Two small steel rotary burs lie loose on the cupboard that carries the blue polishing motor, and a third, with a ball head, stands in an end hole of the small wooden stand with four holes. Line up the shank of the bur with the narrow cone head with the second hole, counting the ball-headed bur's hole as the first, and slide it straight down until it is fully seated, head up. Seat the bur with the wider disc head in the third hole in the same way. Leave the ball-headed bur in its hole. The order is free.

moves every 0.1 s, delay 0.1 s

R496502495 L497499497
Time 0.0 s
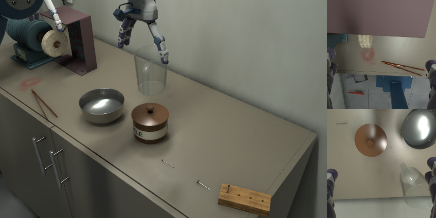C537 R484604452501600501423500564126t500425646i512574647m488574647e429542385 L397615523500600500577500436126t500575645i512426647m488426647e342543457

hold
hold
hold
hold
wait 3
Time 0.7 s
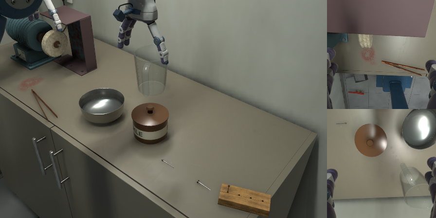C537 R484604452501600501423500564126t500425646i512574647m488574647e429542385 L397614523500600500577500436126t500575645i512426647m488426647e342543457

hold
Rt500501500i500499500m500499500
R497502494500503500500t500512500i500488500m500488500
R499503491500507500500
R502505486500512500500t500510499i500490499m500490499
R505508482500516500500t500507499i500490499m500490499
R508512477500518500500t500506500i500489500m500489500
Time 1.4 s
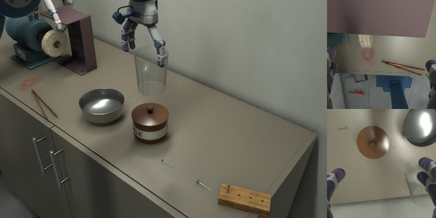C537 R485606449501600501431500573106t500438646i512560647m488560647e429541383 L397614523500600500577500436126t500575645i512426647m488426647e342543457

R510516474500518500500t500506500i500488500m500488500
R510519472500519500500t500506500i500488498m500488498
R510520472500519500500t500507500i500488494m500488494
R510520474500519500500t500508500i500487488m500487488
R510522474500519500500t500509499i500487486m500487486
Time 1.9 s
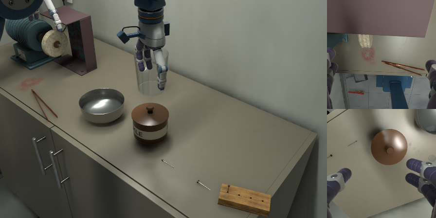C537 R491615437501600501459499591076t500448646i512541643m488541643e433538375 L397614523500600500577500436126t500575645i512426647m488426647e342543457

R510523474500519500500t500509496i500489490m500489490
R509522475500518499500t500509492i500490495m500490495
R509523476499519499500t500510489i500491499m500491499
R509524476499519500500t500512488i500489500m500489500
R509525477500519500500t500510492i500495500m500495500
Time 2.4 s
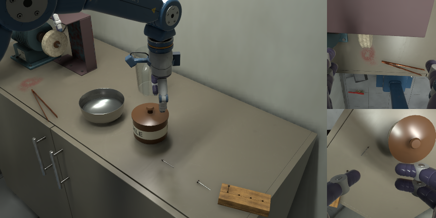C537 R497628425501600501492500600044t500463636i512524631m488524631e440539368 L397614523500600500577500436126t500575645i512426647m488426647e342543457

R508526478500519500500t500508496i500495500m500495500
R508527478500519500500t500506499
R507527478500519500500t500505500
R506528480500519499500t500508500
R506529481499519499500
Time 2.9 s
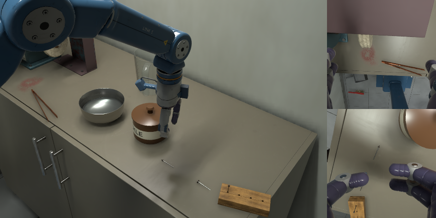C537 R502642415500600501526499597026t500475630i512518631m488518631e447543362 L397614523500600500577500436126t500575645i512426647m488426647e342543457

R505529484499519500500t500503500
R504529486500519500500t500502498i500497499m500497499
R503525489500518500500t500502500i500500499m500500499 L498500497
R501520492500517500500i500501500m500501500
R500513495500514499500t500501500i500501500m500501500
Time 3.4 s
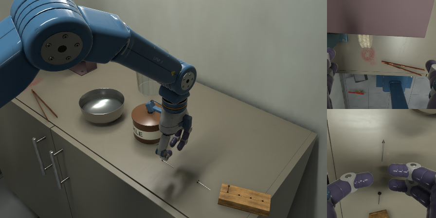C537 R505657410500600501556500583018t500481629i512516630m488516630e454550360 L397614523500600500577500436126t500575645i512426647m488426647e342543457

R499507496500510499500
R498503496
hold
hold
hold
R499498497
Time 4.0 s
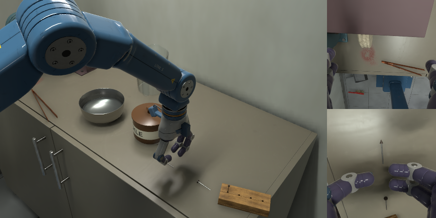C537 R505661409500600501565499576018t500482629i512517630m488517630e455552361 L397614523500600500577500436126t500575645i512426647m488426647e342543457

hold
R499497496
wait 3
R497500499
R494503502
R491509506
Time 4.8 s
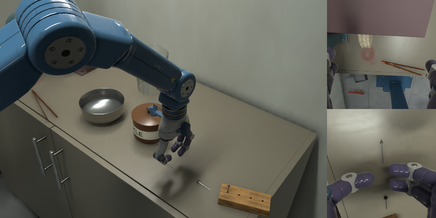C537 R505660409500600501565499576018t500482629i512517630m488517630e455552361 L397614523500600500577500436126t500575645i512426647m488426647e342543457

R489515508500499500500
R490519507
R492520505500499500500
R495515502
R498510498
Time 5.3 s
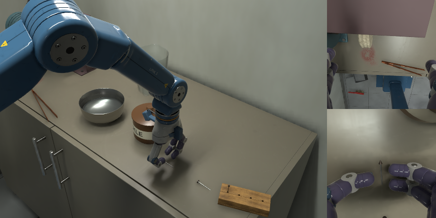C537 R501669414500600500564500577018t500482629i512517630m488517630e454556368 L397614523500600500577500436126t500575645i512426647m488426647e342543457

R499504497
hold
hold
Rm500500501
Rt500504501i500496501m500496501
hold
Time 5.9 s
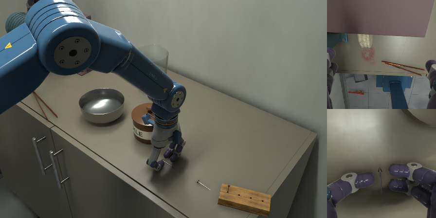C537 R500672415500600501564499577018t500482629i512517630m488517630e454557369 L397614523500600500577500436126t500575645i512426647m488426647e342543457

Rt500504500i500495500m500495500
Rt500504500i500495500m500495500
Ri500495500m500495500
Rt500503500i500495500m500495500
Rt500503500i500495500m500495500
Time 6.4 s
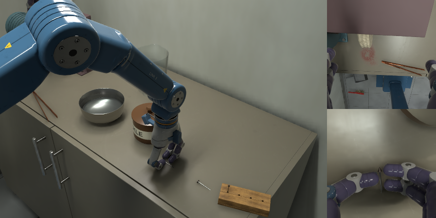C537 R500671415500600501564499577005t500488629i512510631m488510630e454557369 L397614523500600500577500436126t500575645i512426647m488426647e342543457

Rt500504500i500495500m500495500
Rt500504500
Rt500504500
Rt500500499i500499499m500499499
Rt500502498i500497498m500498498
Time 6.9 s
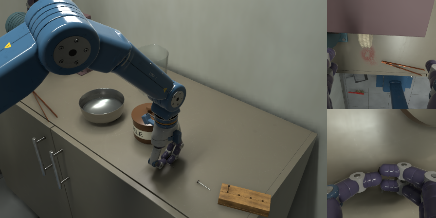C537 R500671415500600501564499577000t500492630i512506631m488506631e454557369 L397614523500600500577500436126t500575645i512426647m488426647e342543457

hold
Rm500497499
hold
hold
R500495496
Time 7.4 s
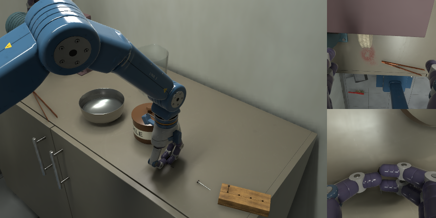C537 R500672415500600501564499577000t500492629i512506630m488504630e454557369 L397614523500600500577500436126t500575645i512426647m488426647e342543457

R501489495502500500500
R504481493502497498500
R506476490501492497500
R507478490498487496500
R506484492495484495500
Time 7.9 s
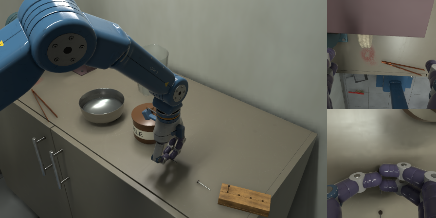C537 R502664413502600503558496582000t500492629i512505631m488504630e454553364 L397614523500600500577500436126t500575645i512426647m488426647e342543457

R505489493492483495500
R504491494491483495500
R504492494491483495500
R505492493491483496500
R505492493490483496500
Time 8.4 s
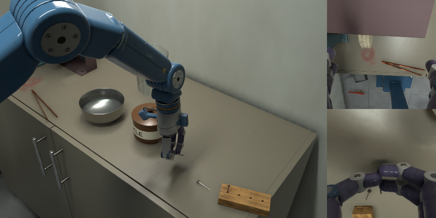C537 R506659411511599492529504596000t500492629i512505630m488504630e451550366 L397615523500600500577500436126t500575645i512426647m488426647e342543457

R505493493490483496500
R505493493490483496500
R505493492489483497500
R505492492489484497500
R506492492489484497500i500497498
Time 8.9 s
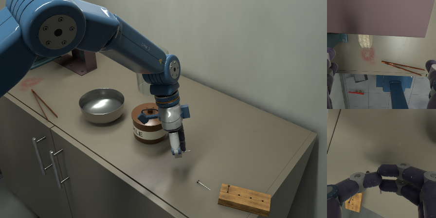C537 R509656408522595480499521598000t500492629i512505630m488504630e449550369 L397614523500600500577500436126t500575645i512426647m488426647e342543457

R506493492489484497500
R506494492488484498500
R506493491488484498500
R507493491488485498500
R507493491487485498500
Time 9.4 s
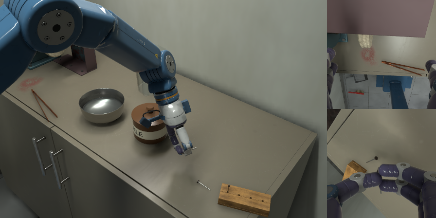C537 R514653405533589469473540587000t500492628i512505630m488504630e447550373 L397614523500600500577500436126t500575645i512426647m488426647e342543457

R508493491486485499500
R508494491487486499500
R508494491487486499500
R507494491486486499500
R508494491485486500500
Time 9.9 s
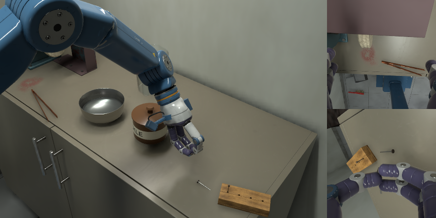C537 R519650402544580459453559565000t500492628i512505630m488504630e446551375 L397614523500600500577500436126t500575645i512426647m488426647e342543457

R508495490485486500500
R508495490486487501500
R508495490485487501500
R509495490484487501500
R509496490484487501500
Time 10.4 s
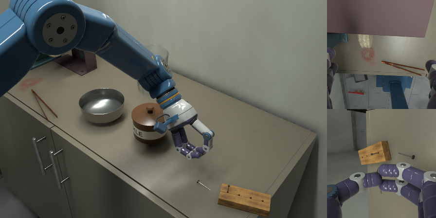C537 R524647398554569452439572534000t500492628i512505630m488504630e447553377 L397614523500600500577500436126t500575645i512426647m488426647e342543457

R508496491485488501500
R508496490484488501500
R509496490484489502500
R509497490484489502500
R508497490483489502500
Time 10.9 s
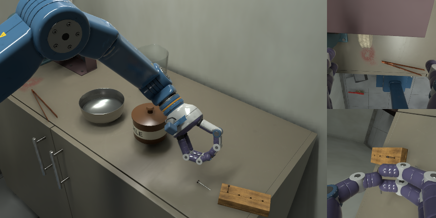C537 R529646394563556447433574499000t500492628i512505630m488504630e448556378 L397614523500600500577500436126t500575645i512426647m488426647e342543457

R507498490483490502500
R508498490483490502500
R508498490483490503500
R508499490483491503500
R507499491483491503500
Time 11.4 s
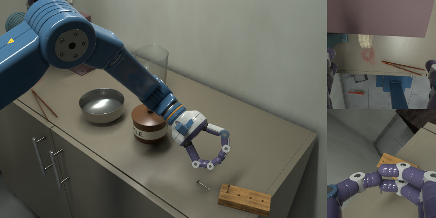C537 R534645390571543444433565464000t500492628i512505630m488504630e450560379 L397614523500600500577500436126t500575645i512426647m488426647e342543457

R507499491482491503500
R507500491482491503500
R507500491482492502500
R506501491482492503500
R506501491482492503500
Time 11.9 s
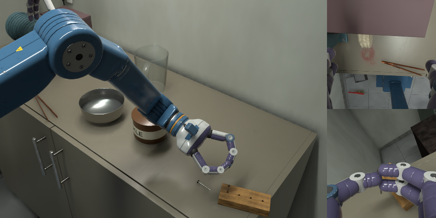C537 R539645387578529444438546436000t500492628i512505630m488504630e453565379 L397614523500600500577500436126t500575645i512426647m488426647e342543457

R505502492482492503500
R505502492482493503500
R506503491481493503500
R506505491482493502500
R507509490482494502500t500501500i500496497
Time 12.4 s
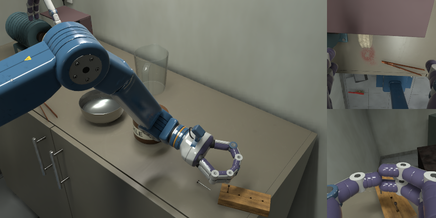C537 R543647384584515448446517418000t500492628i512505630m488504630e456571378 L397614523500600500577500436126t500575645i512426647m488426647e342543457

R508513490485496501500
R505514492490498500500
R501511496495499500500
R499505498
hold
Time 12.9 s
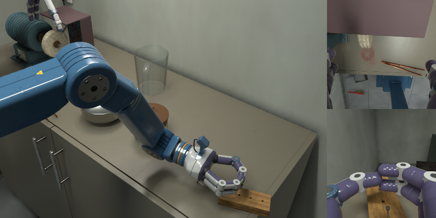C537 R546654382587507451451500413000t500492629i512505630m488504630e458580378 L397614523500600500577500436126t500575645i512426647m488426647e342543457

hold
hold
R499501496
R498503496
R498504496
R498503497
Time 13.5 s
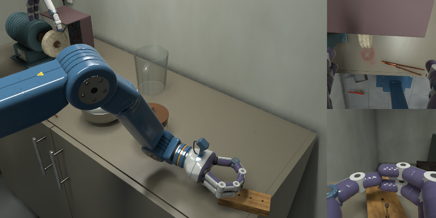C537 R546655381587507451451500413000t500492629i512505630m488504630e458582379 L397614523500600500577500436126t500575645i512426647m488426647e342543457

R498502497
R498501497
R498501497
hold
R499499497
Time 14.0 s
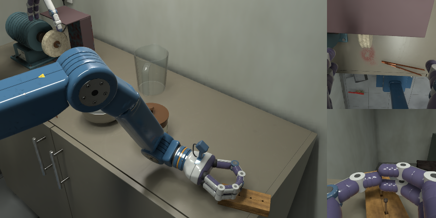C537 R546657381587507451451501413000t500492629i512505630m488504630e458583379 L397614523500600500577500436126t500575645i512426647m488426647e342543457

hold
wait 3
R498499497
hold
R498500497
R498500498
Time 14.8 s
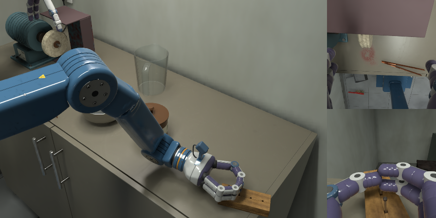C537 R546657381587507451451501413000t500492629i512505630m488504630e458584379 L397614523500600500577500436126t500575645i512426647m488426647e342543457

R498500498
R499501497
R499502497
R498498498
R498496498
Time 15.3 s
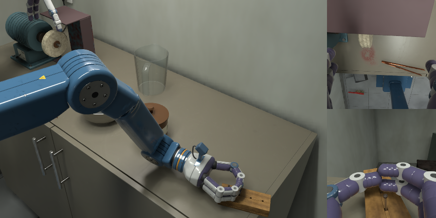C537 R546658381587507451451501413000t500492629i512504630m488504630e458585379 L397614523500600500577500436126t500575645i512426647m488426647e342543457

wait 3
R499498497
hold
R499497497
R499496497
hold
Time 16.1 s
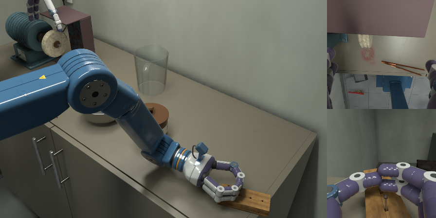C537 R546658381587507451451501413000t500492629i512504630m488504630e458584379 L397614523500600500577500436126t500575645i512426647m488426647e342543457

R500497497
hold
R499498497
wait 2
R498499498
hold
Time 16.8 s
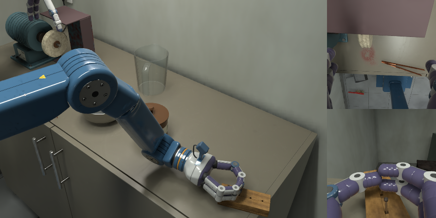C537 R546657381587507451451501413000t500492629i512504630m488504630e458584379 L397614523500600500577500436126t500575645i512426647m488426647e342543457

hold
hold
R498499497
hold
hold
hold
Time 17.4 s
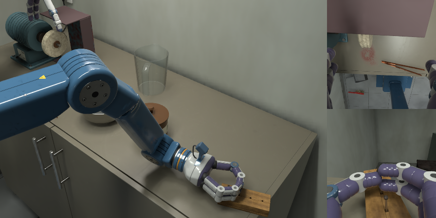C537 R546658381587507451451501413000t500492629i512504630m488504630e458584379 L397614523500600500577500436126t500575645i512426647m488426647e342543457

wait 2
R499499497
R499500498
R499501498
R498502497
R498502497t500501500m500498498
R498503497
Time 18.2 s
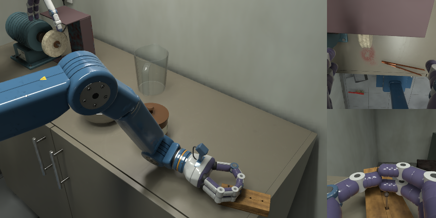C537 R546659381587507451451501413000t500492629i512504630m488504630e458586380 L397614523500600500577500436126t500575645i512426647m488426647e342543457

R498502497
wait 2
Ri500497498m500498499
Ri500499499m500499499
Rt500499500i500501500m500501500
Rt500496500i500504500m500504500
Rt500494500i500506500m500506500
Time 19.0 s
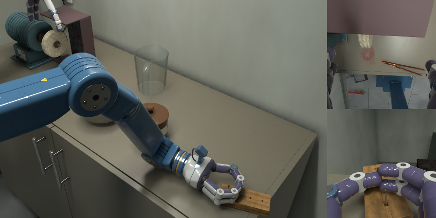C537 R546660381587507451451501413000t500492629i512505630m488504630e458587380 L397614523500600500577500436126t500575645i512426647m488426647e342543457

Rt500488500i500511500m500512500
Rt500493500
Rt500496501
Ri500503501
hold
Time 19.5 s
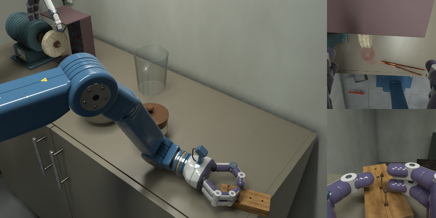C537 R546660381587507451451501413017t500481629i512515630m488516630e458587380 L397614523500600500577500436126t500575645i512426647m488426647e342543457

hold
Ri500501500
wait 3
R498493497501500500500
R498487498502501500500
R496478499506502499500
R493473501510504499500
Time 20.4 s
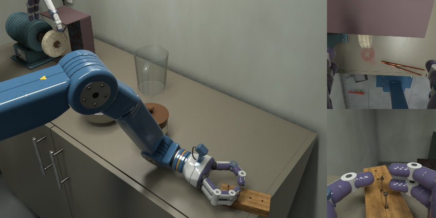C537 R546658382587508451451502413019t500481630i512517631m488517630e458584379 L397614523500600500577500436126t500575645i512426647m488426647e342543457

R493477501514506498500
R494484501516507496500
R495491500517508495500
R496493500518509495500
R496493500517510495500
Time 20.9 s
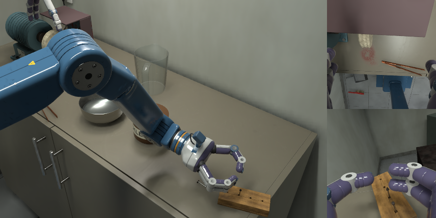C537 R543650383582517446443525422019t500481630i512517631m488517630e456574379 L397614523500600500577500436126t500575645i512426647m488426647e342543457

R495493500517510494500
R494494500517509494500
R495494499517509495500
R496495499516510495500
R495495499516510495500
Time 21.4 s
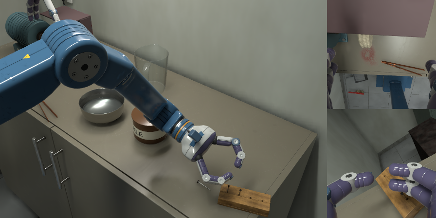C537 R541647384575528440435552444019t500481630i512517631m488517630e455570379 L397614523500600500577500436126t500575645i512426647m488426647e342543457

R495496499517510495500
R495495499517511495500
R495496499516511495500
R495496499516511495500
R494497499516511495500
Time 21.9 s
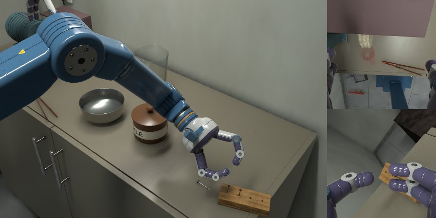C537 R539646385566541437433570475019t500481630i512517631m488517630e454567378 L397614523500600500577500436126t500575645i512426647m488426647e342543457

R494497499516512495500
R495497499516512495500
R495498499515512496500
R495499498515512496500
R495498499515512496500
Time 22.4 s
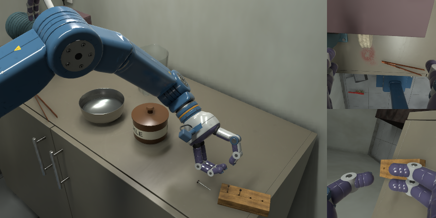C537 R537646386557554438438578510019t500481630i512517631m488517630e453563377 L397614523500600500577500436126t500575645i512426647m488426647e342543457

R495498499515513496500
R495499499515513496500
R495500498515513497500
R495499498515514497500
R495499498514514497500
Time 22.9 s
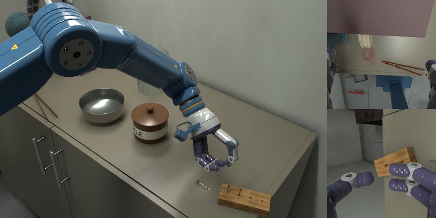C537 R535647388547567443449574545019t500481630i512517631m488517630e454561373 L397614523500600500577500436126t500575645i512426647m488426647e342543457

R495500498514514497500
R495501497514514498500
R495501497514515498500
R495501497513515498500
R495501498513515498500
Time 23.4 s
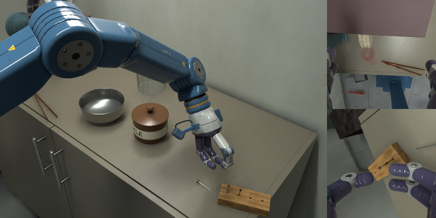C537 R533648388536579451467560573019t500481630i512517631m488517630e455559369 L397614523500600500577500436126t500575645i512426647m488426647e342543457

R496501497513515499500
R496501497513516499500
R496502497513516500500
R495502497513516500500
R495503497512517500500
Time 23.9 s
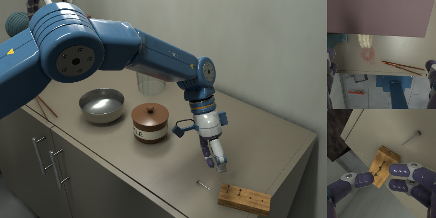C537 R532650389526589463490541591019t500481630i512517631m488517630e457558364 L397614523500600500577500436126t500575645i512426647m488426647e342543457

R495503496511516500500
R496503497511517501500
R496503496512517501500
R496504496511517502500
R496504496511517502500
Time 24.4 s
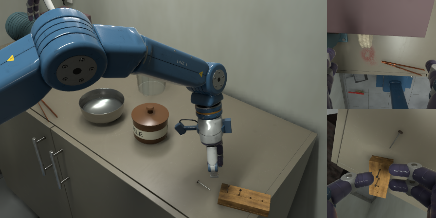C537 R530653390515596477518521596019t500481630i512517631m488517630e459559359 L397614523500600500577500436126t500575645i512426647m488426647e342543457

R496504496511518502500
R497504496510517502500
R497505496509517503500
R496506495509518503500
R496508495508518503500
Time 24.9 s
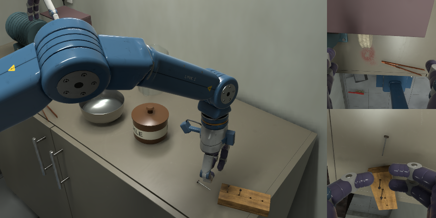C537 R529656391506600492546504589019t500481630i512517631m488517630e461561353 L397614523500600500577500436126t500575645i512426647m488426647e342543457

R496510495507517503500
R496511496504511502500
R497510496501506501500
R497506496499503501500
hold
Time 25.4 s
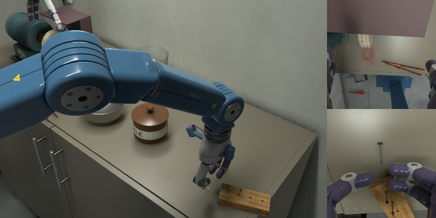C537 R529662391500600501565499576019t500481630i512517631m488517630e463564351 L397614523500600500577500436126t500575645i512426647m488426647e342543457

hold
hold
R491505502500499499500
R485512508500498499500
R485519508499498500500
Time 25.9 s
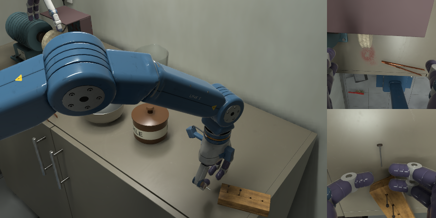C537 R528663392500600501565499576019t500481630i512517631m488517630e463565352 L397614523500600500577500436126t500575645i512426647m488426647e342543457

R489522505499499500500
R494514500
R497504497
hold
hold
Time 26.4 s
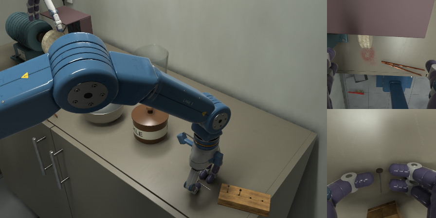C537 R524671396500600500563500577019t500481630i512517631m488517630e463567356 L397615523500600500577500436126t500575645i512426647m488426647e342543457

Rt500505500i500495500m500496501
hold
Rt500505500i500495500m500495500
Rt500504500i500495500m500495500
R498499496i500495500m500495500
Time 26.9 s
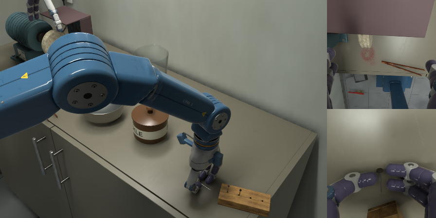C537 R524671396500600500563500577010t500486630i512513631m488513631e463567356 L397614523500600500577500436126t500575645i512426647m488426647e342543457

Rt500503500i500495500m500495500
R498500496t500503500i500495500m500495500
Rt500504500i500495500m500495500
Rt500499500i500499500m500499500
Rt500501499i500499499m500499499
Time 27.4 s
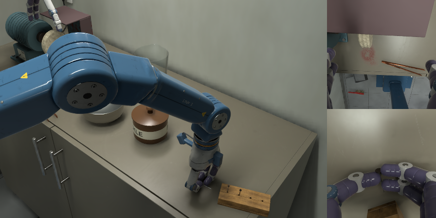C537 R524671396500600500563500577000t500490630i512507631m488507631e463567356 L397614523500600500577500436126t500575645i512426647m488426647e342543457

R498500495t500502498i500498498m500498498
Rm500499499
Rt500503498i500497499m500498499
hold
hold
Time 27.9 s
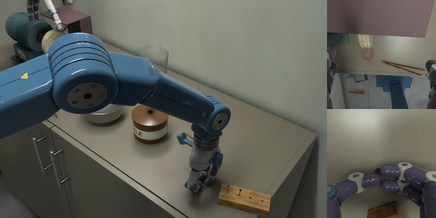C537 R524672396500600500563500577000t500490629i512506630m488506630e463567356 L397614523500600500577500436126t500575645i512426647m488426647e342543457

R498494495501501500500
R499489495503501500500
R501481494502497498500
R503475493500492497500
R503477493497487496500
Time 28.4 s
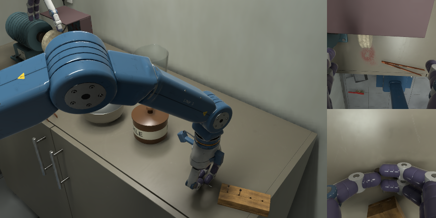C537 R524668395501600503562497578000t500491628i512506630m488506630e463565353 L397614523500600500577500436126t500575645i512426647m488426647e342543457

R502484493494485496500
R501489494491483496500
R502490495490483496500
R502491495490484496500
R501491494490484497500
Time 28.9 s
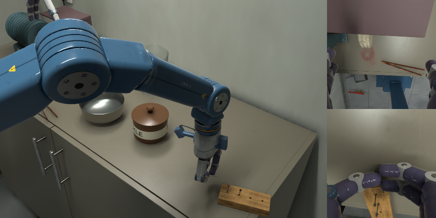C537 R527660394508600494538502592000t500491628i512506630m488506630e461560354 L397614523500600500577500436126t500575645i512426647m488426647e342543457

R501492494490484497500
R502492495490484497500
R502492494489484497500
R502492494488484497500
R502492494488484498500
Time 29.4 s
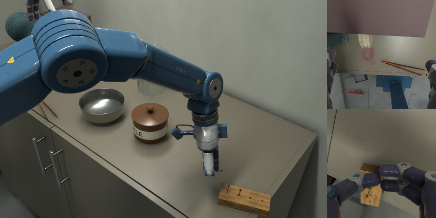C537 R529657393517597481510518598000t500491629i512506630m488506630e459559359 L397614523500600500577500436126t500575645i512426647m488426647e342543457

R502492494489485498500
R503493494488485498500
R503493494488485498500
R503493494488485499500
R503493494487485499500
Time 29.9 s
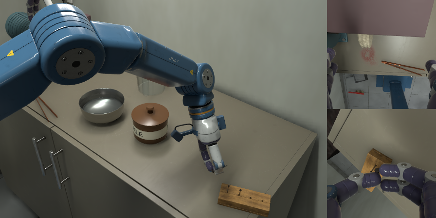C537 R531653391528590468483538591000t500491629i512506630m488506630e457558364 L397614523500600500577500436126t500575645i512426647m488426647e342543457

R503493493487486500500
R503493493487486500500
R503494493486486500500t500502500m500498499
R503494494486486500500
R503494494486486501500
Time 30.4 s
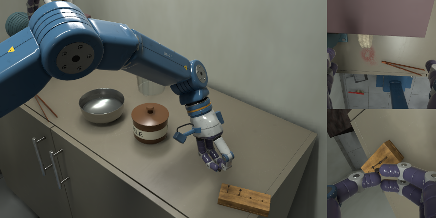C537 R534650389538581457461557572000t500491629i512506630m488506630e456559368 L397614523500600500577500436126t500575645i512426647m488426647e342543457

R504494493486487501500
R504495493486487501500
R504495494485487501500
R504495493485487501500
R504495493485488502500
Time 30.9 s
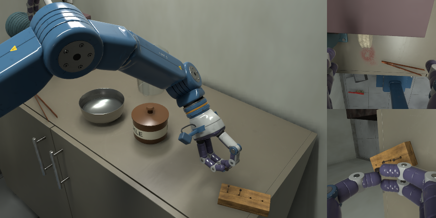C537 R538648388549570448444571543000t500491629i512506631m488506630e455560371 L397614523500600500577500436126t500575645i512426647m488426647e342543457

R504496493485488502500
R504496493484488502500
R504496493484488502500
R504496494485489503500
R504496494485490503500
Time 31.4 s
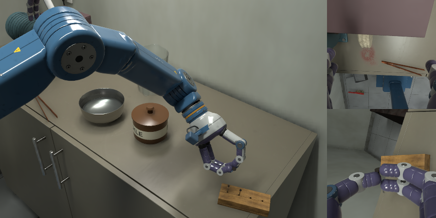C537 R541646386559557443435576509000t500491629i512506631m488506630e455563374 L397614523500600500577500436126t500575645i512426647m488426647e342543457

R504497493484490503500
R504497493483489503500
R504498493483489503500
R504498493483490503500
R503499493483491503500
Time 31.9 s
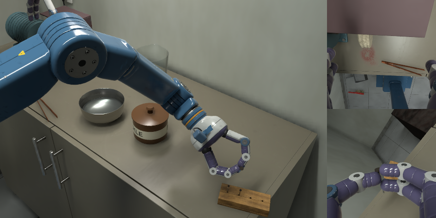C537 R544645384567544440433569475000t500491629i512506631m488506630e455566375 L397614523500600500577500436126t500575645i512426647m488426647e342543457

R503499493483491504500i500497498
R504499494483491504500
R504499494483491504500
R503500493483491504500
R503501493483491504500
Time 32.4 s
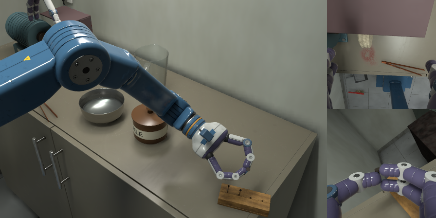C537 R547645383575530441435552445000t500491629i512506630m488506630e457570376 L397614523500600500577500436126t500575645i512426647m488426647e342543457

R503501494483492504500
R502501494482492504500
R502502494482492503500
R503503494482492503500
R504505494483493503500
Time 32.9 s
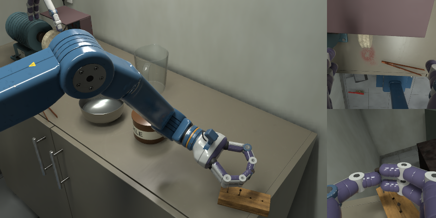C537 R550646381582518446443527423000t500491629i512506630m488506630e458574375 L397614523500600500577500436126t500575645i512426647m488426647e342543457

R504509493483494503500
R504513493485495502500
R502514494490497501500
R500511496495499500500
R498505497
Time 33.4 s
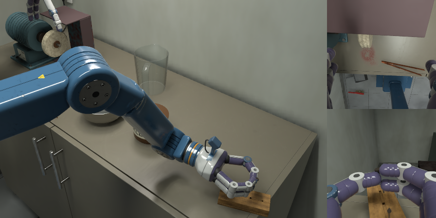C537 R553652379587508450450502413000t500491629i512506630m488506630e460582376 L397614523500600500577500436126t500575645i512426647m488426647e342543457

hold
hold
R498498497500500500500
R499498497
hold
R499499497
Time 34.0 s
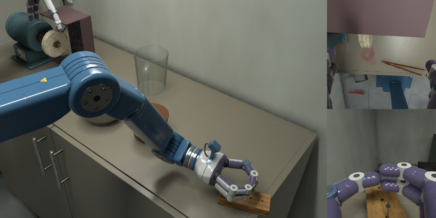C537 R553654379587507451451501413000t500491629i512506630m488506630e460584376 L397614523500600500577500436126t500575645i512426647m488426647e342543457

R499501498
R499503499
R499504498
R498504497
R498503497
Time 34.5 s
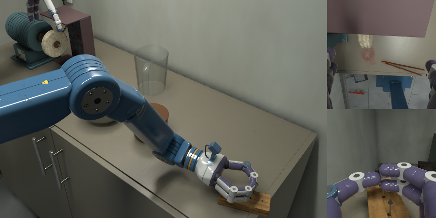C537 R553656380587507451450501413000t500491629i512506630m488506630e460586377 L397614523500600500577500436126t500575645i512426647m488426647e342543457

R498501497
R498500497
hold
hold
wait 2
R499499497
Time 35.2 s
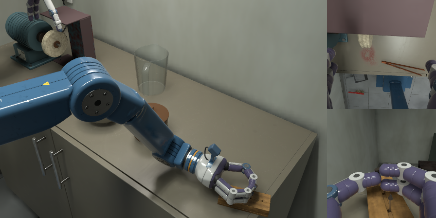C537 R553658380587507451451501413000t500491629i512506630m488506630e460588377 L397614523500600500577500436126t500575645i512426647m488426647e342543457

hold
R498500497
hold
R498500497
R498500497
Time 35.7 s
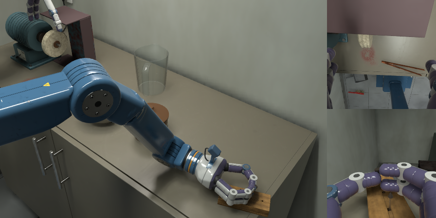C537 R553658380587507451451501413000t500491629i512506630m488506630e460588377 L397614523500600500577500436126t500575645i512426647m488426647e342543457

R498501497
R498501497
R498502496
R498501496
hold
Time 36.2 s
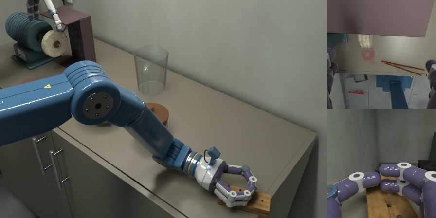C537 R553660380587507451451501413000t500491629i512506630m488506630e460590378 L397614523500600500577500436126t500575645i512426647m488426647e342543457

hold
hold
R498498497
R498499497
hold
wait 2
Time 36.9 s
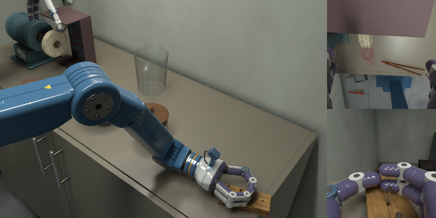C537 R553661380587507451451501413000t500491629i512506630m488506630e460590378 L397614523500600500577500436126t500575645i512426647m488426647e342543457

R498498497t500501500i500498499m500499500
Rt500499500i500499500m500499500
Rt500498500i500502500m500502500
Rt500495500i500505500m500505500
Rt500490500i500511500m500512500
Rt500493500i500510500m500513500
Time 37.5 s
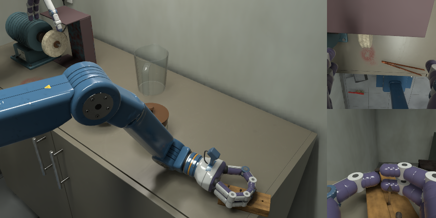C537 R553661380587507451451501413002t500489629i512507630m488507630e460590378 L397614523500600500577500436126t500575645i512426647m488426647e342543457

Rm500512500
Rm500505500
hold
Rm500499500
hold
Rm500498500
hold
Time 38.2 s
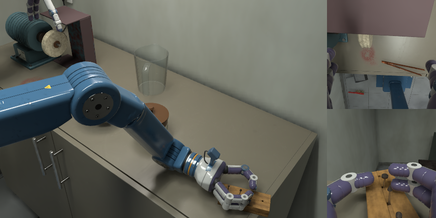C537 R553661380587507451451501413020t500482629i512517630m488519630e460590378 L397614523500600500577500436126t500575645i512426647m488426647e342543457

hold
R498490497m500498501
R497480498
R495464499501500502500m500499500
R491450501503500505500
R483446506505500509500
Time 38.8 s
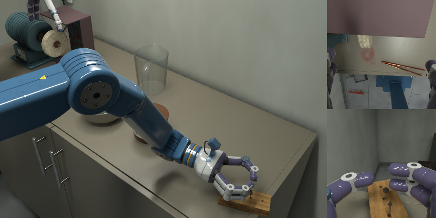C537 R552651381587510451451501413019t500482630i512517630m488517631e460583376 L397615523500600500577500436126t500575645i512426647m488426647e342543457

R476450510507501512500
R477466510507501512500
R482482507505501510500
R490494503503501506500
hold
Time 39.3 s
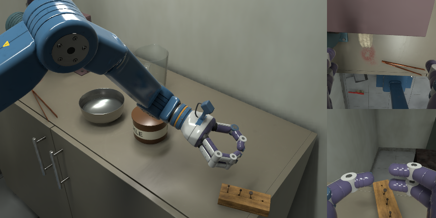C537 R542634386583530453451500413019t500482630i512517630m488517631e454557369 L396614523500600500577500436126t500575645i512426647m488426647e343543457

hold
hold
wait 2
R499498496
hold
hold
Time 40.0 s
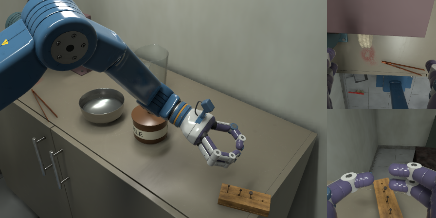C537 R542634386583531453451501413019t500482630i512517630m488517631e453556369 L397614523500600500577500436126t500575645i512426647m488426647e342543457

hold
hold
hold
hold
hold
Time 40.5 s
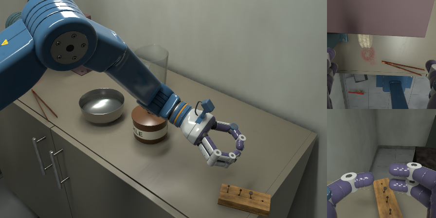C537 R542634386583531453451501413019t500482630i512517630m488517631e453556369 L397614523500600500577500436126t500575645i512426647m488426647e342543457

hold
hold
hold
hold
hold
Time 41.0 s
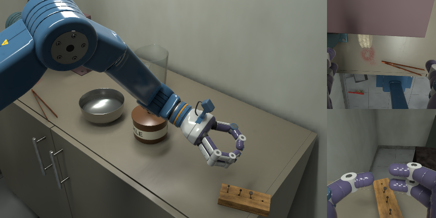C537 R542634386583531453451501413019t500482630i512517630m488517631e453556369 L397614523500600500577500436126t500575645i512426647m488426647e342543457

done
